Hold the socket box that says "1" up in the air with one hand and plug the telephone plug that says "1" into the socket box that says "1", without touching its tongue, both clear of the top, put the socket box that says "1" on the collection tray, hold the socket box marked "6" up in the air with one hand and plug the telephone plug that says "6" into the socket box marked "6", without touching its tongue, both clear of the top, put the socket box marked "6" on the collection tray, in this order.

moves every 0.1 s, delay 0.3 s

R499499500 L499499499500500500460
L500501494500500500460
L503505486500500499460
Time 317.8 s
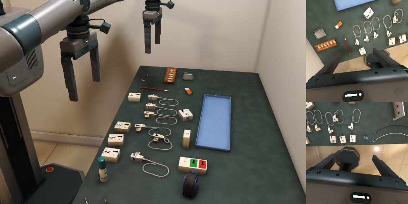C531 R447608447500600500468500405128e401561378 L500616568500600500468500405128e455562639

L508511473500499498473
R498500499 L512517460
L516522447499498497500
L519526438499498496500
L520528433498497496500e531502447
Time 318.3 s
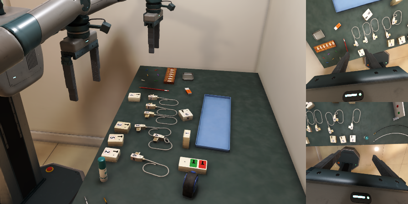C531 R447608447500600500468500405128e402560378 L503620560501600500469500405061e459562635

L521529431498497496500e531503441
L521530431498497496500e529505439
L522530431498498495500
L522530430498498495500
R499499500 L522530430498498495500
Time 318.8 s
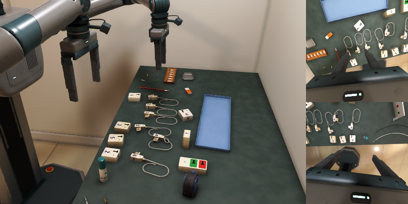C531 R447608447500600500468500405128e401560378 L511630536505600499472500404061e471562614

L522530430498498495500
L522530430499497495500e515517430
L522530430498497495500e512518428
L523530430498497495500e508519426
L522531433
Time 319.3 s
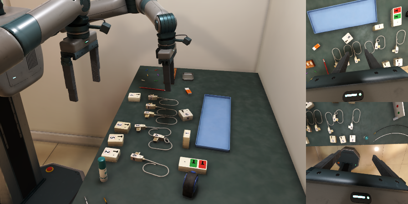C531 R447608447500600500468500405128e401560378 L520643509510599498475500403061e480568589

L521533437498498496500
L518535446499499496500
L515536454
L511533466499499497500
L508527476
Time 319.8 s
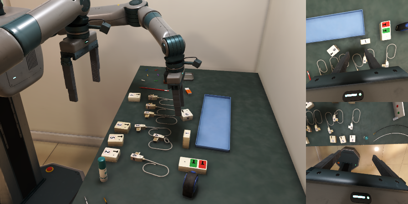C531 R447608447500600500468500405128e401560378 L529657481515599497478500402061e481577561

L505519487
hold
hold
L500500500
hold
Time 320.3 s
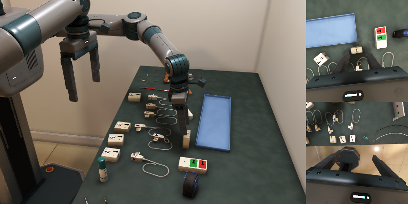C531 R446608447500600500468500405128e401560378 L532666473516599496479500402061e480585549

hold
L500503501
L501507501
L502513502
L503517502
L503520502e497514490
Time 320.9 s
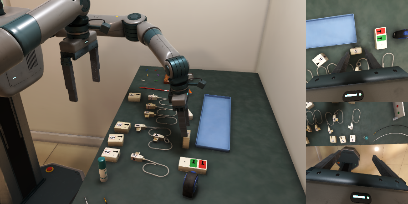C531 R446608447500600500468500405128e401560378 L533668473517598496479500402061e480586549

Re501501500 L504521502501500500500e497514488
L503518502
L502516502
hold
L500503501
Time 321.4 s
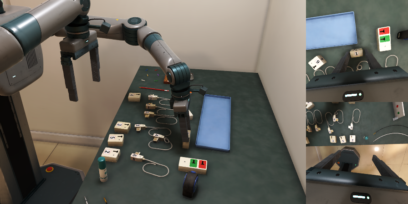C531 R446608447500600500468500405128e401560378 L534676473516599497479501402061e480590547

hold
hold
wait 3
L498498502
hold
L499497502
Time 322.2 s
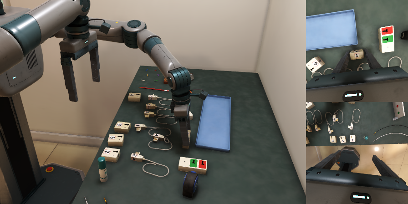C531 R446608447500600500468500405128e401560378 L535678473517599497479501402061e479592546

L499498501
hold
hold
L499499501500500500460
L499499501500500500460
L499499501500500500460
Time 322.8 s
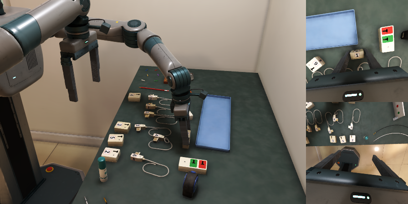C531 R446608447500600500468500405128e401560378 L535677473517599497479501402061e479591547

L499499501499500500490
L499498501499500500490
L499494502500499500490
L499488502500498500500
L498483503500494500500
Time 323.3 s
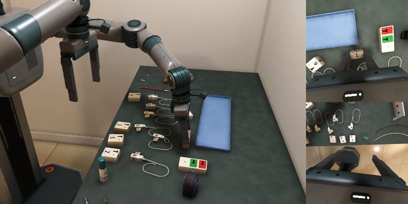C531 R446608447500600500468500405128e401560378 L535677473517599497479500402049e480591547

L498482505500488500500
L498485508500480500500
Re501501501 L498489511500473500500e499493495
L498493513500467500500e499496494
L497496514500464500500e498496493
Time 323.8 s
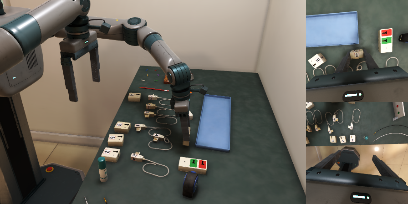C531 R446608447500600500468500405128e401560378 L534672474517599498489500401050e480588548

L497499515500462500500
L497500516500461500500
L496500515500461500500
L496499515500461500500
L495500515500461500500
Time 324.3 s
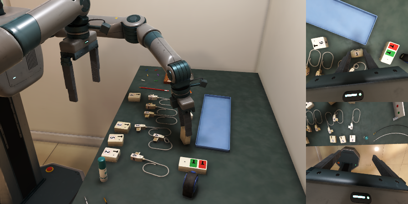C531 R446608447500600500468500405128e401560378 L534671480516599506537500407049e480586547

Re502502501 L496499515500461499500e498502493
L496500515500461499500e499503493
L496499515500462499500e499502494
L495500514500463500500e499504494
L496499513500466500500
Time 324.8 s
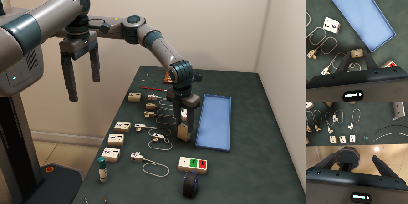C531 R446608447500600500468500405128e401560378 L533671486510599514582500443049e479586546

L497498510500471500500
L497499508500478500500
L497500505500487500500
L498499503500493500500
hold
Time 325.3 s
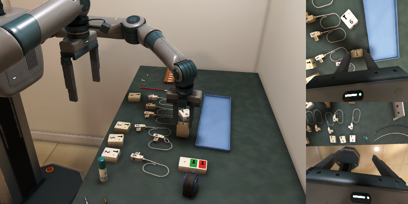C531 R446608447500600500468500405128e401560378 L531671489503599517598500481049e479587546

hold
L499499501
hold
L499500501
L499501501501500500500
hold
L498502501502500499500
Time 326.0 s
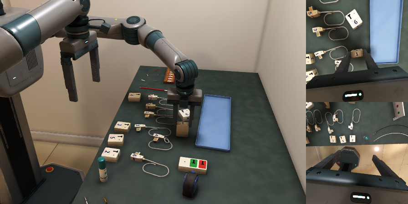C531 R446608447500600500468500405128e401560378 L531672490503599517599500485049e479587546

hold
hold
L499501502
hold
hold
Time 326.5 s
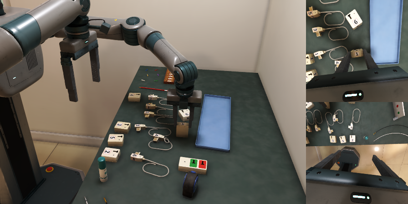C531 R446608447500600500468500405128e401560378 L531672490503598519599499485049e479588544

R499499501500500500460 L499501502501501500511
R499499501500500500460
R499499501500500500460
R499499501500500500460 L499498501500500500500
R499499501500500500460
R499499501500500500481
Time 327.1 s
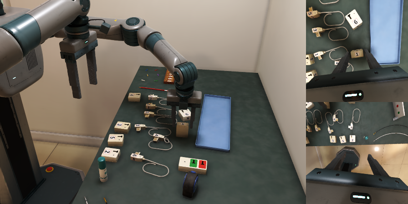C531 R447608447500600500468500405073e401560378 L531673490503598519599500484060e479588544

hold
hold
R501503504 L499500501497500500500
R505508509500498500500e506496506 L499501502493500501500
R512518518500496500500e513496512 L499502503486500502500
R520527526500495501500 L500504504479500503500
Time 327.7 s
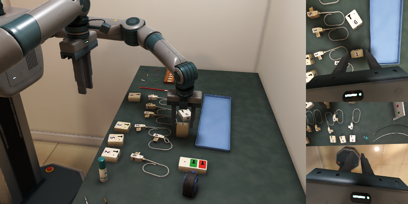C531 R447608447500600500468500405029e401560378 L531673490503598519599500484060e479588544

R526537534500493501500 L500505505472500505500
R531544540500492502500 L500504505467500506500e507519573
R534549543500491502500 L500503506464500506500
R535551545500491502500 L499502506462500506500
R535551545501491501500 L499500506461500506500
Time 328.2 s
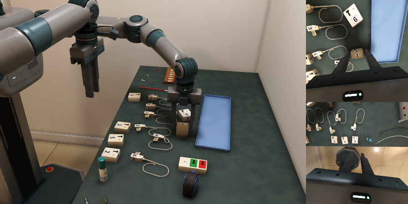C531 R453617455498600500473500404029e410562386 L531674491500600496599500484060e482591564

R535552545501490501500 L500499506461500507500
R535551544501490501500e536531546 L501498506462500506500
R535552544501490501500 L501498507465499506500
R535552543501491501500 L501498507469499505500
R535552544501491501500 L501498506475499504500
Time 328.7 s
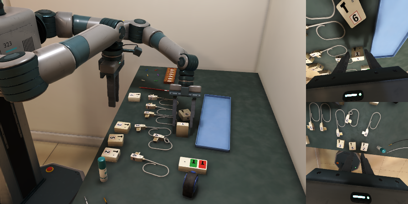C531 R467637472495600500486499401029e427575402 L531675492491585449599500484060e480606592

R534551542501491501500 L500498504482500502500
R533551540501492501500
R529549536501494500500
R525546531500495500500
R520540524500497499500
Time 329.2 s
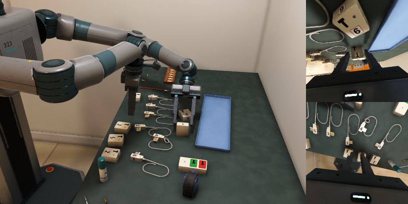C531 R482660491491600500500500400029e438587423 L532675495488560421599500484060e474620600

R515532518
R509521511
R504512505
hold
hold
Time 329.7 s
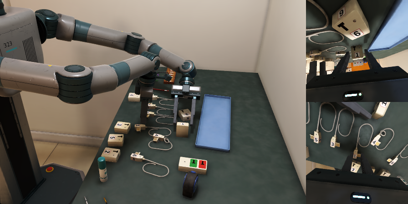C531 R490675501490599500504500400029e441597437 L532675495487559420599500484060e474621601

R499499500
L499499500
R499499500
R499501500 L498500498
R499504499 L497501495500499500500
R498508499 L497503492
R498511499 L497505489
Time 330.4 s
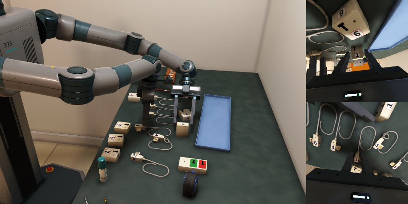C531 R491677502491600500504500400029e441598438 L532675495487559420599500484060e474621601

R499514499 L497506488499500500500e502503487
R499514499 L496506487e502504487
R499512499 L497505489499499500500
R499509499 L497503491
L498502494
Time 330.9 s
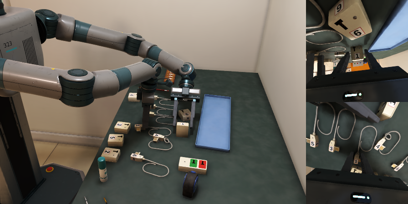C531 R491682502491600500504500400029e441601438 L531678491488558420599500485060e474622598

hold
R498501500
hold
hold
L498499500
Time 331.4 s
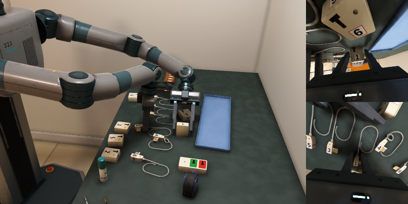C531 R491684501491600500504500400029e441602439 L531679489488558419599500486060e474623597

hold
R499498499
R498498499
hold
R497498499
R498498499
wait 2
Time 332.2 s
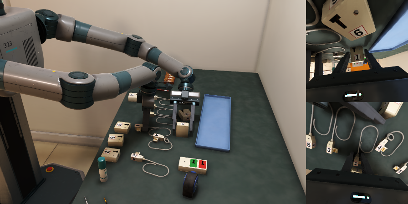C531 R491684501491600500504500400029e441602438 L531679489488558419599500486060e474623597

R499499499500500500471 L499498499500500500460
L499498499500500500460
L499498499500500500460
L498499500500500500490
R498498500 L498499500500500500490
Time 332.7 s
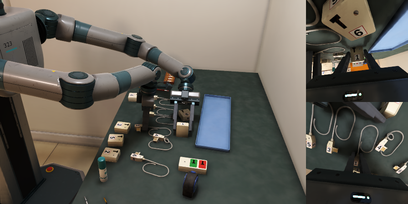C531 R491684501491600500504500400017e441602438 L531679489488558419599500486049e474623597

R498492500 L498499500500500500490
R498484500
R499471499
R499461499 L499497499
R502451498501501500500 L499492499
R505445496503501500500 L499484499
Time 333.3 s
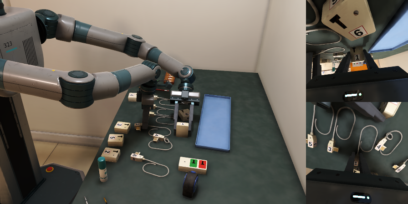C531 R491681501491600500504500400017e441600438 L531679489488558419599500486049e474623597

R511440492507503500500 L498474500501501499500
R517438489510504499500 L496466500501501497500
R524437485514505499500 L493461500501503491500
R530436482517506498500 L489461501502505486500
R533436481519506498500 L485463501503508478500
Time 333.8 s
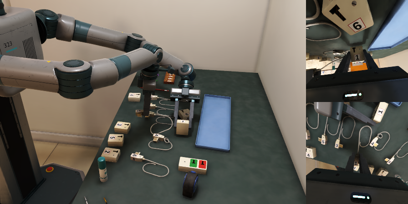C531 R494660500491599506502506400017e441589434 L531673489489559420599499485049e475620599

R535435480520507498500 L481467502504511472500e499472524
R536435480520507498500 L479469502505512467500
R536435479520507497500 L477471503505513465500
R536434478519508497500 L476472503506514464500
R535435479519508497500 L476471502506514464500
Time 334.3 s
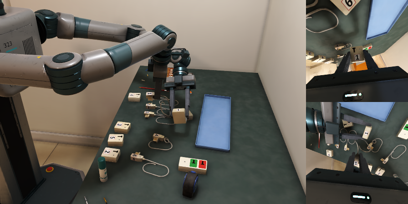C531 R509632492495594533493533406017e439582427 L525658490501565424591467473049e474609609

R533442483518507497500 L476470501506514464500
R531452489517506498500 L476470501505513464500
R525472500514505498500 L476470501505513464500
R519493511510504498500 L476470502505513464500
R510516523506503499500 L476469501506514464500
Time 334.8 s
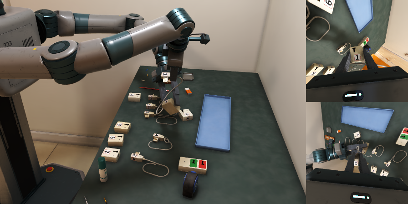C531 R522611485501584554486554417017e439574432 L517649491518566427562435456049e472599618

R503532530 L477469500506513464500e495493512
R494538531 L477470499505513465500e495495510
R487536529 L479472500505511467500e496497507
R481528522 L482476500504510473500e496500508
R477520516 L485481500503507479500e498500503
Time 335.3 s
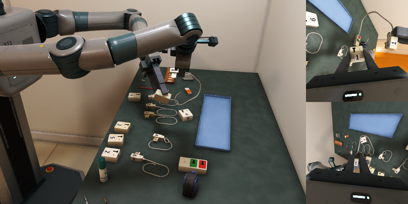C531 R527617495503579561483561422017e441578438 L508636491538557427512419442049e470596624

R478513511 L490488499502505487500
R481508507
R487504504e497506491 L497497499
Re499501497
hold
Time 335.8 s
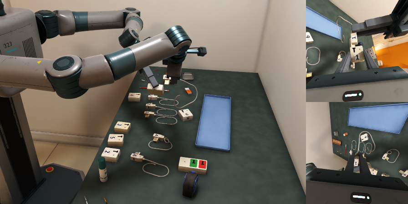C531 R519625501504579561483561423017e439588427 L504630491544550426488421439049e468595626

hold
hold
hold
hold
hold
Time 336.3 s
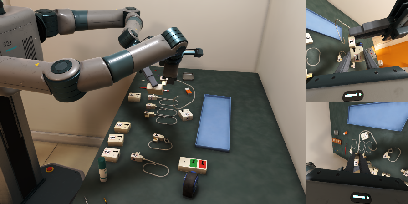C531 R519625501504579562483561423017e439588426 L504631491544550426488421439049e468595626

L498499498
hold
L498499498
hold
hold
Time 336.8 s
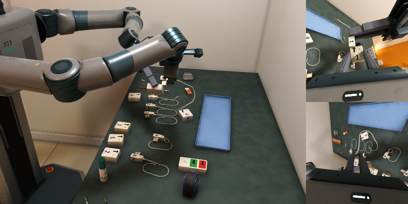C531 R519625501504579562483561423017e439588426 L504631491544550426488421439049e468595626

R497499499
R495500498
R492502497501501500500
R489503496
R489503496
R491502497
R493500499501500501500
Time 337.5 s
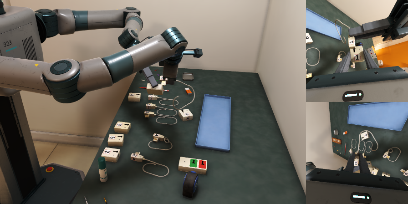C531 R517626500504578562483562423017e438589423 L504631491544550426488421439049e469595626

hold
hold
hold
hold
hold
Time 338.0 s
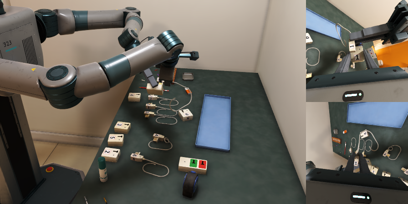C531 R515626500503578563482562424017e437590421 L504631491544550426488421439049e469595626

R499499498
hold
R498500497
R497501497
R497502496
R497502495
R497503494
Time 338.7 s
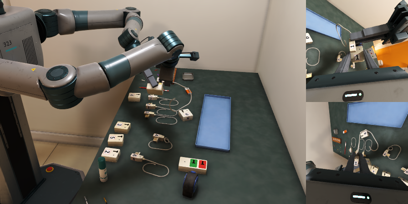C531 R515626499503578563482562424017e437590420 L504631491544550426488421439049e469595626

R497504493 L498499500500499499500
R497503494
R498503494
R498502495500500499500 L499498500
hold
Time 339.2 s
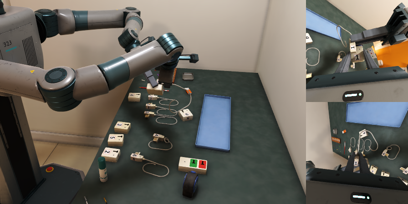C531 R514628498503578563482562424017e436591419 L503631491544550426488421439049e469595625

hold
hold
hold
R498502496
R498503494
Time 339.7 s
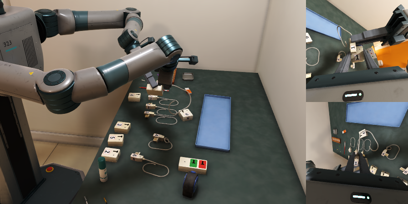C531 R514628497504577564482563425017e436592418 L503631490544550426488421439049e469595625

R497505492
R496506490
R496507490
R496508488
R496509487
R495510486 L500495503500499499500
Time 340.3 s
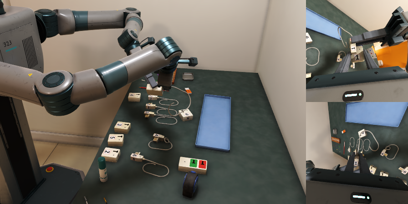C531 R514630495504577564482564425017e435593416 L503631490544550426488421440049e469595625

R495510486
R496509488
hold
L503493506
R498505493
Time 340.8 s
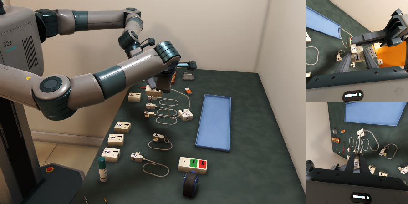C531 R513631493504576565481564426017e434595414 L502632489542551425488421439049e469595624

R499502496
R500499500
R501496503
R501495505
R501494505
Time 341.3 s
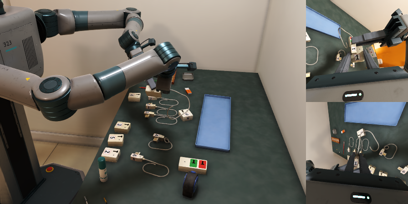C531 R513631494504576565482564425017e434595414 L503632489542551425488421440049e469595625

hold
hold
hold
hold
R499498501500500500512
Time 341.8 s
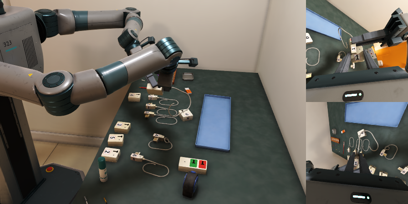C531 R514630495504578563482563424017e435593417 L504630491545550426488421440049e469595626

hold
hold
R498499499
R498497497
R498492493
R498485487
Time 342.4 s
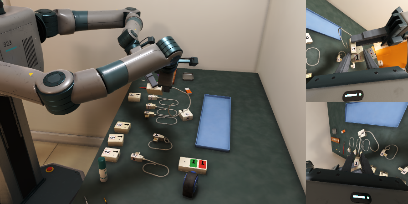C531 R514629496504578563482562424029e435592417 L504631491544550426488421439049e469595626

R498477481
R497476475499500500500
R495480471497501501500
R491493467493501501500
R486510465488502502500
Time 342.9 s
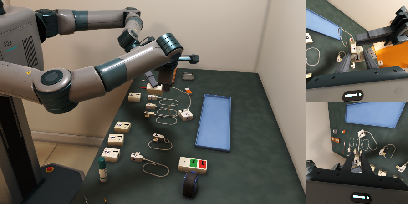C531 R514624491504578563482562424029e435589415 L504630491544550426488421439049e469595625

R481529463483503503500 L503500501502498500500
R477545462480504504500 L512503503505496501500
R474556461477505505500 L525508506510491502500
R472562460476505505500e492505485 L539513510514487503500
R471564460475505505500e494504488 L551517515519482504500
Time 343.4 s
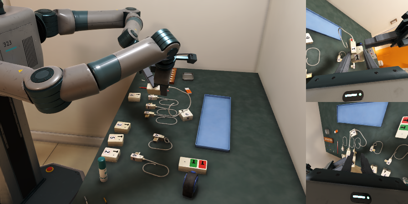C531 R509629478503587549478549416029e431587408 L505631491546551427489422438049e469595625

R471563459475505505500 L561519518523479505500
R471562461477504505500 L566521521526476506500
R473560462479504505500 L569521522527475506500e522478436
R475556466483503504500 L569520523528474506500e520479430
R478550472488502503500 L569519524528474506500e517483424
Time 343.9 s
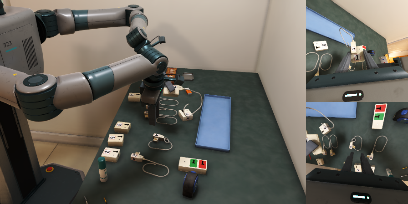C531 R498656461499599516469515406029e428589402 L528639498556572458513443419049e475588612

R482541478492501502500 L565517524527475506500e514490419
R486531485 L560515522525477505500e510496417
R491521489 L555514520523479504500e506502414
R493512495 L547517517520482504500
L541520515518484503500
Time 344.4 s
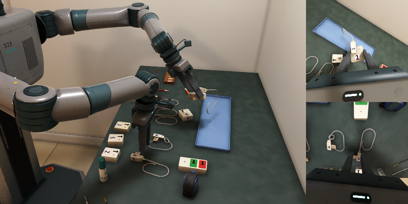C531 R491674451496600501466500406029e426595400 L554647507554584505545476414049e482582584

L532526512515486502500
R499499500 L524535509513489501500
L514543505509493500500
L504548501505496500500
L498546499
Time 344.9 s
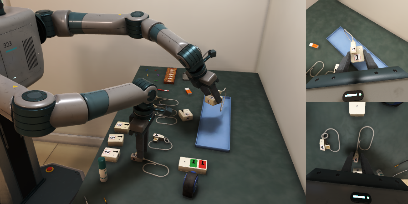C531 R490677450496600501466500406029e425597398 L568655512546583532562496421049e481588554

L495539499
L496527499
hold
L497506500
hold
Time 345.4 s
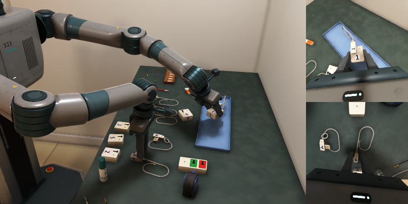C531 R490677450496600501466500406029e425597398 L569673511545581538564500423049e478600544

hold
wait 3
R499499501 L498498502
hold
hold
R499499501 L498498502
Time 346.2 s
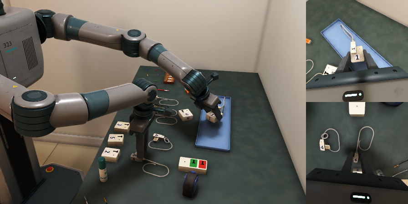C531 R490677450496600501466500406029e425597398 L569674511545581538564500423049e478601544

hold
hold
hold
R499502501 L498500501
R499504501 L497503500
R499509500 L496508499
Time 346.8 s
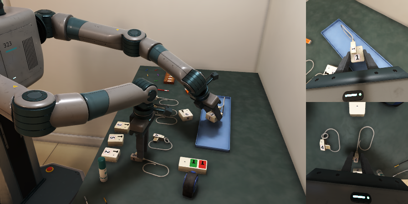C531 R490677450496600501466500406029e425597399 L569674512545581537564500423049e478601544

R499512500500501499500 L495511499
R499514500 L495513498e495508489
R499514500 L495513498
R499512501 L495511498
R499510501 L496509499
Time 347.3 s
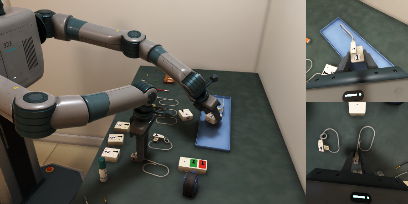C531 R490680450496600501466500406029e425599399 L569677511545581538564500423049e478602544

hold
hold
R499500500
hold
hold
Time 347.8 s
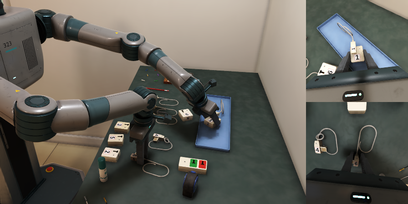C531 R490684450496600501466500406029e425601399 L568681510545581537564500423049e477604542

hold
R499499500500500500471 L498499501500500500511
hold
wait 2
R499498501 L498497501
R499492501 L498490501
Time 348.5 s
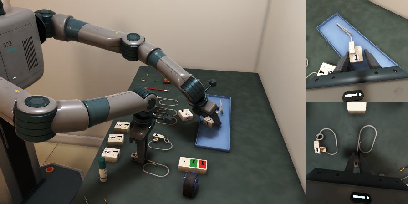C531 R490684450496600501466500406017e425601399 L568681510545581537564500423060e477604542

R499483501 L498479501
R499470501 L498464502
R499460500 L497452501
R498454500498498500500 L496444502500498500500
R496453499495495499500 L495442503499496500500
R494458497490490498500 L491451505497490501500e501474496
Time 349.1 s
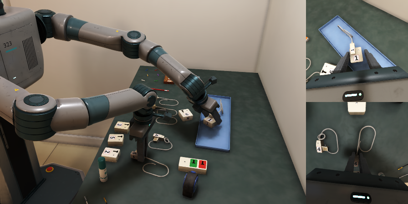C531 R490677450497600501466500406017e425597398 L568673510545581537564500423060e479599545

R492465496486485496500 L486464508495484502500e499480492
R490473494481480495500 L480481511493476502500
R489479494478477495500 L475494513491471503500
R489482494475475494500 L472505514490467503500
R488484494474474494500 L470510514490465504500
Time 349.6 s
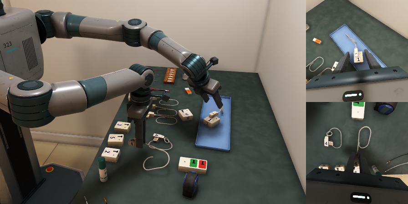C531 R488662448501599488479489403017e425586399 L564655512538583540575497434060e480588547

R489483494474473493500 L470512514490463504500
R489483494474473494500 L469512513489463504500
R489482495474473494500 L469511513489463503500
R489482496474473494500 L469512513489464503500
R489481497474473493500 L470515513490466504500e503510521
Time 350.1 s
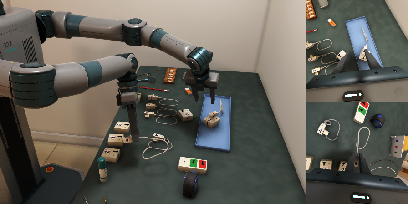C531 R484656446517591461508460409017e427576403 L555658517517590541595495471060e480591547

R490482498474473493500 L472519512491470503500
R490482498474473493500 L475523511493477503500
R490481498474473493500 L477527510495483502500
R489481500474473494500 L481527508
R489481500474474493500 L486524507498495501500
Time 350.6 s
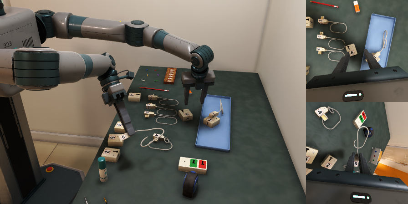C531 R480649444546568443533427440017e429568409 L543666522496595530598498520060e482595558

R489482501475475494500 L491515504
R490484501478477494500 L495508502
R492486502482481495500
R493489501486486496500
R495493501491492498500
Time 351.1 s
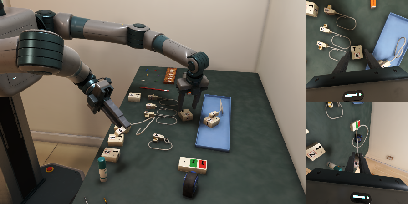C531 R477642445572543445540410483017e430561415 L538674524492596526596500529060e482600565

R497496500495496499500
R498498500
hold
hold
hold
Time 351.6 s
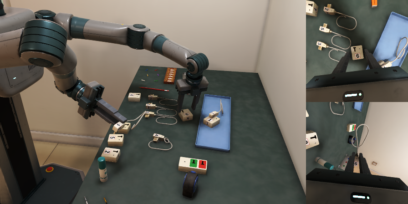C531 R475640445580533450538408499017e431558418 L538675524492596526596500529060e482601565

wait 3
L499498499
hold
hold
L498499500
hold
hold
L498502500
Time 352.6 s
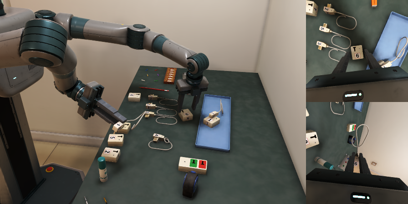C531 R475640445580533450538408499017e431558418 L538674524492596526596500529060e482601565

L499505500
L499510500
L498513500
L498515500
L498516500
L499514500500500499500
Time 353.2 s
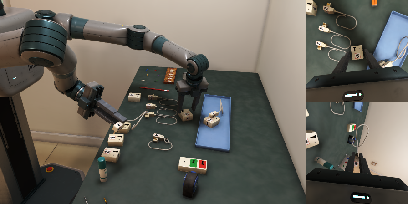C531 R475640445580533450538408499017e431558418 L538677524492596526596500529060e482602564

L498511500
L498506500
hold
L499500500
hold
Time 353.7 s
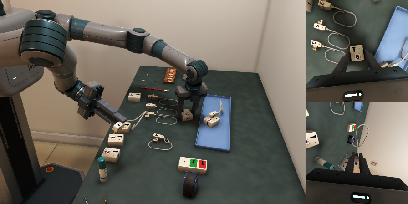C531 R475640445580533450538408499017e431558418 L538683524492596526596500529060e481605564

hold
hold
L498499500500500500460
L498499500500500500460
L498498500500500500460
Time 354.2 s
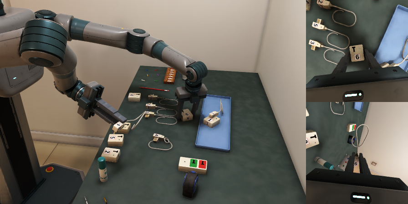C531 R475640445580533450538408499017e431558418 L538683524492596526596500529060e481606564

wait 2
L499499501500500500460
L499499501500500500490
L499499500500500500490
L498495500500500500490
L498489500
R498498504 L497479499e502488497
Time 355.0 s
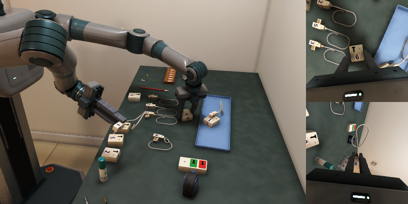C531 R475640445580533450538408499017e431558418 L538683524492596526596500529049e481606564

R497497512 L496470497500501500500
R496495524e509497524 L490464491500503501500
R494494536499499500500e513487545 L481463483499506503500
R493491548e513475568 L470466472498510505500
R492489558e510468585 L459472461498514508500
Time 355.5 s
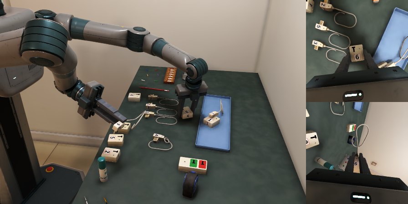C531 R475639448580533450538408499017e432558421 L537676523493596526596500528049e482601565

R491489565499500501500e507474584 L451477452497517509500
R490489567 L445480446497519510500
R490489567500499501500 L443481442496520510500e496490470
R492489565 L442482441496520510500e496482464
R497492557499499500500 L441482441496520511500e494477461
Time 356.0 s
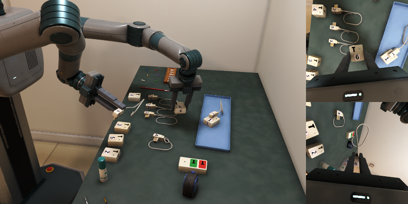C531 R473636467581533451538408501017e436549451 L525666510489596525599508512049e482597561

R505496545499499500500 L441482442496520511500e492477458
R516501527e501504517 L442482443496520511500e489479455
R528508508e502505501 L442482443496520510500e487485453
R535513491e505511482 L444483444496519510500e486489452
R538515478e507515469 L446484446496518509500e483488452
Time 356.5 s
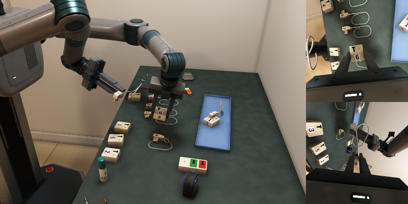C531 R472633490580533451539408502017e437550468 L503659487483595524596521484049e480589547

R534515470 L453485453497516508500e482487457
R526513467500499500500 L461488462498513507500
R516510468 L472492474498509505500
R508505471 L484494486
R503503476
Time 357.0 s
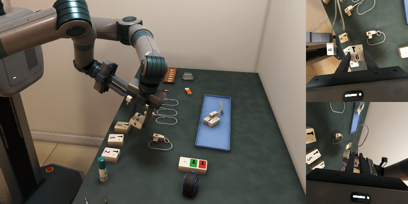C531 R486639484581533451539408502017e438555460 L481653465477594525585532458049e474583530

R500502482
R499501487
hold
hold
hold
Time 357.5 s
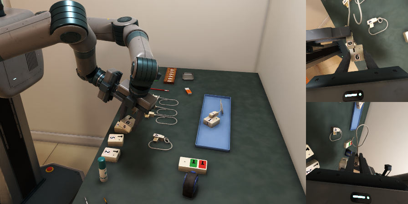C531 R489641475581533452539408503017e438554452 L477652461475594525582534454049e472583527

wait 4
L499499501
hold
hold
R497500499
R496501498
R494501496
R494502495500501500500
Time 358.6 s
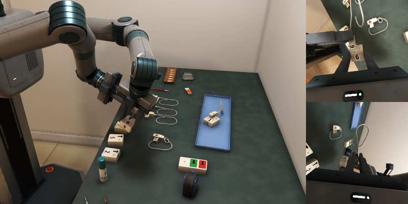C531 R488641474581533451539408503017e438554451 L477652461475594525582534454049e472583527

R493502494
R494501495
hold
hold
hold
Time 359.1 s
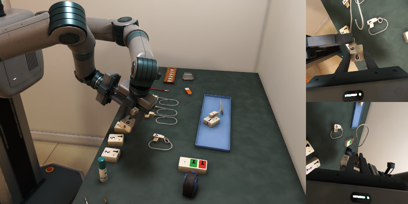C531 R486642472581533451540408502017e438555451 L477652461475594525582534454049e472583527

hold
R499500500
R498501500
R497502501500500499500
R497504501
R496505501
R496507500
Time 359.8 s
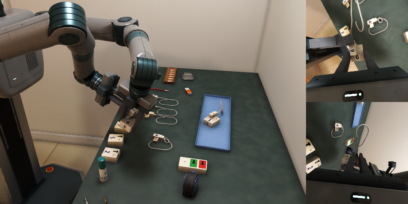C531 R486643471581533451539408502017e438555451 L477652461475594525582534454049e472583527

R496507500
R496506500
hold
R497503501
hold
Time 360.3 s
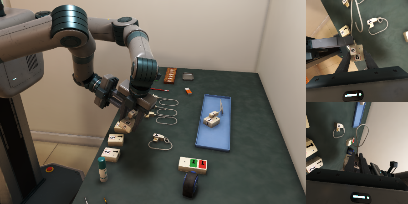C531 R485645471581532451538408503017e439558452 L477652461475594524582534454049e472583527

hold
R497502500
R497504500
R495507500
R494510500
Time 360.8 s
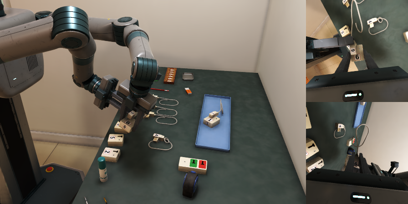C531 R485646472581532451539408502017e439558452 L477652461475594524582534454049e472583527

R493512500
R492514499501500501500
R492513499
R493512499 L502493501502501499500
L502493502
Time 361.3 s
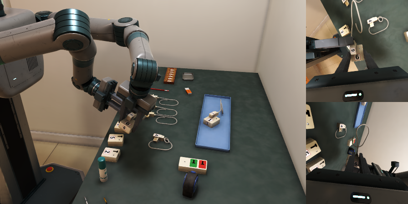C531 R483649472581531451538408504017e440561453 L477653461475594523582534454049e473584528

hold
R496505499
R497502499
R499498500
R501494500
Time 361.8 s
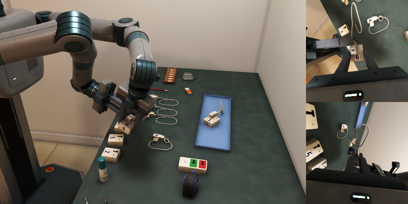C531 R483650472582531451538407505017e440562454 L477654461475594523582533454049e473584528

R501492500
R502492500
R501494500
hold
hold
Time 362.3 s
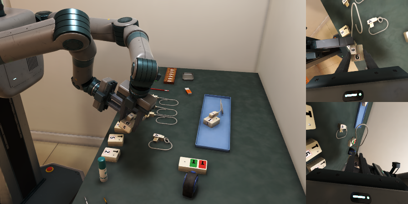C531 R484647472581533451539408503017e440560453 L477652461475594525582534454049e472583527

hold
R499498500500500500513
hold
hold
hold
R496498502e501504496
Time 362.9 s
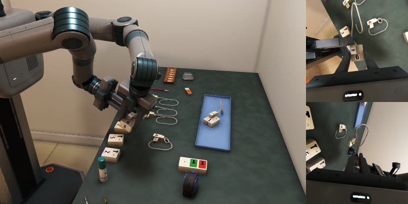C531 R484647472581533451539408502030e439559452 L478652461476594525582534454049e472583527

R492496505e501504499
R486494509e501502503
R480491514
R474487516
R470482514
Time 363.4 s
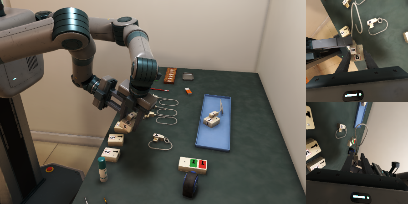C531 R482646473581533451539408502030e439559452 L478652461476594525582534454049e472583527

R470479509 L504499502499502499500
R473476502 L513499503498507499500
R478476495 L527499507497513497500
R484478490e490473499 L541500511496520496500
R490483489e489473502 L555500514495526493500
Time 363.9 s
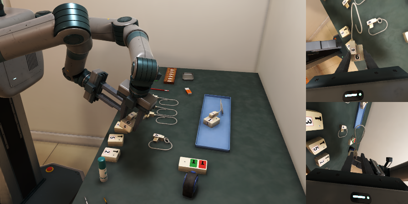C531 R472640477581533452539408502030e439556456 L479652462477594525581533452049e472583527

R494489492e491480505 L565500517494531492500
Re495490502 L572500518493534491500
L576500519493535491500
L577499518493536491500
L577499517493536491500e506500516
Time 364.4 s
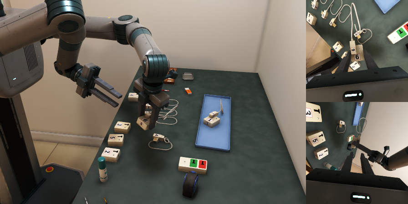C531 R468634474581533451539408502030e435547457 L500652467492597524562523425049e474582530

L577499517493536490500e507501516
R499499501 L576498517493536490500e507504516
L576498517493536490500e506506515
L575498516492536490500
L571502515493534491500
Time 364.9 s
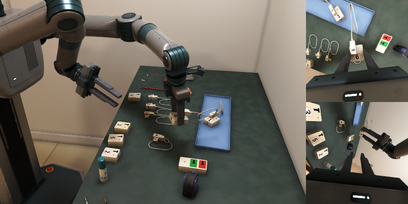C531 R468634474581533451539408502030e435547457 L533653474514598511516509402049e476581537

L564507514493531491500
L551517511495526493500
L536528509496520494500
L520539507497513495500
L507546505
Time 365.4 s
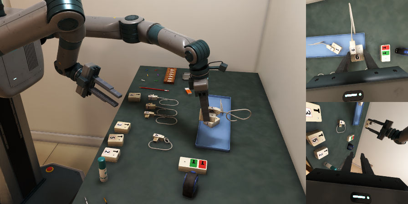C531 R468634474581533451539408502030e435547457 L559656480524597494474501403049e478586540

L498545504499503498500
L495538502
L494526501
L495514500
hold
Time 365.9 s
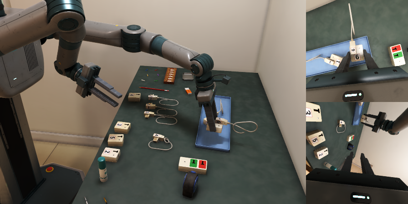C531 R468634474581533451539408502030e435547457 L562671482527596490466500406049e478597542

hold
hold
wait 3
R498499499 L497498500
hold
hold
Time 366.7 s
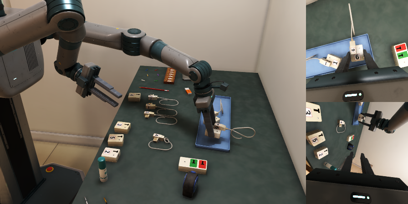C531 R468634474581533451539408502030e435547457 L562675482527596490466500406049e478599543

R499499499 L497498501
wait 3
L497500500
L496503500e499501493
L495508501
L495511501
L494513501
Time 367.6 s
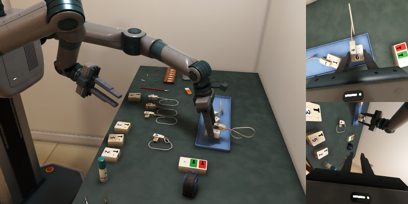C531 R468634474581533451539408502030e435547457 L561675482527596490466500406049e478599543

L494513502
L495511502
L496508501
L497504501
L497501500
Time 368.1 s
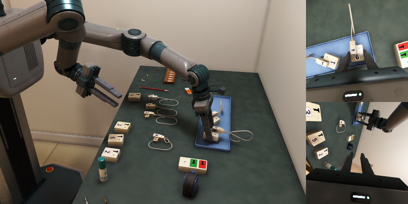C531 R468634474581533451539408502030e435547457 L560680482527596490466500406049e478601545

hold
hold
hold
L498499500500500500511
hold
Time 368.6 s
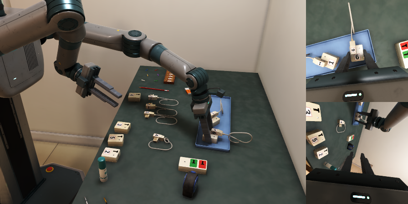C531 R468634474581533451539408502030e435547457 L560682482527596490466500406049e478602545

hold
hold
L498497501
L498491501
L498482501
L498468500
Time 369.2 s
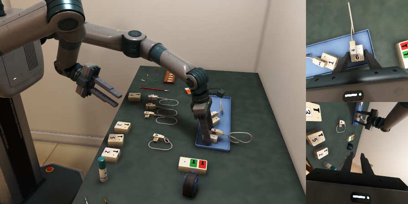C531 R468634474581533451539408502030e435547457 L560682482527596490466500406060e478602545

L498456500
L498446500
L498440500e502467502
L498439500
L498443501
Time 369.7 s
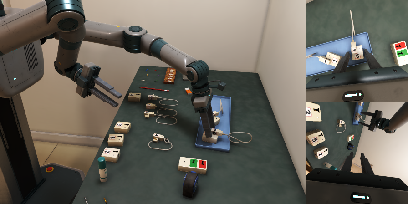C531 R468634474581533451539408502030e435547457 L560668482527596490466500406060e480596548

L498452500500500500500
L498463500
L498477500
hold
hold
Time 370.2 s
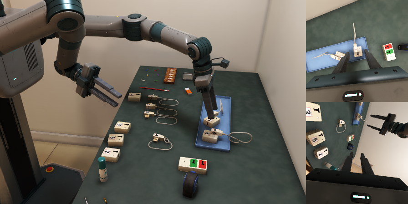C531 R468634474581533451539408502030e435547457 L560649482527596490466500406060e480584549

hold
hold
hold
hold
hold
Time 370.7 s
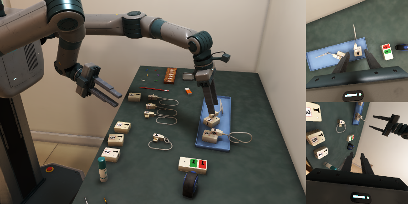C531 R468634474581533451539408502030e435547457 L560647482527596490466500406060e480583549

hold
hold
hold
hold
hold
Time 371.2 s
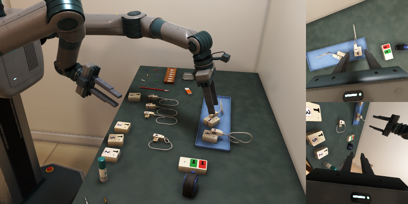C531 R468634474581533451539408502030e435547457 L560647482527596490466500406060e480583549

done
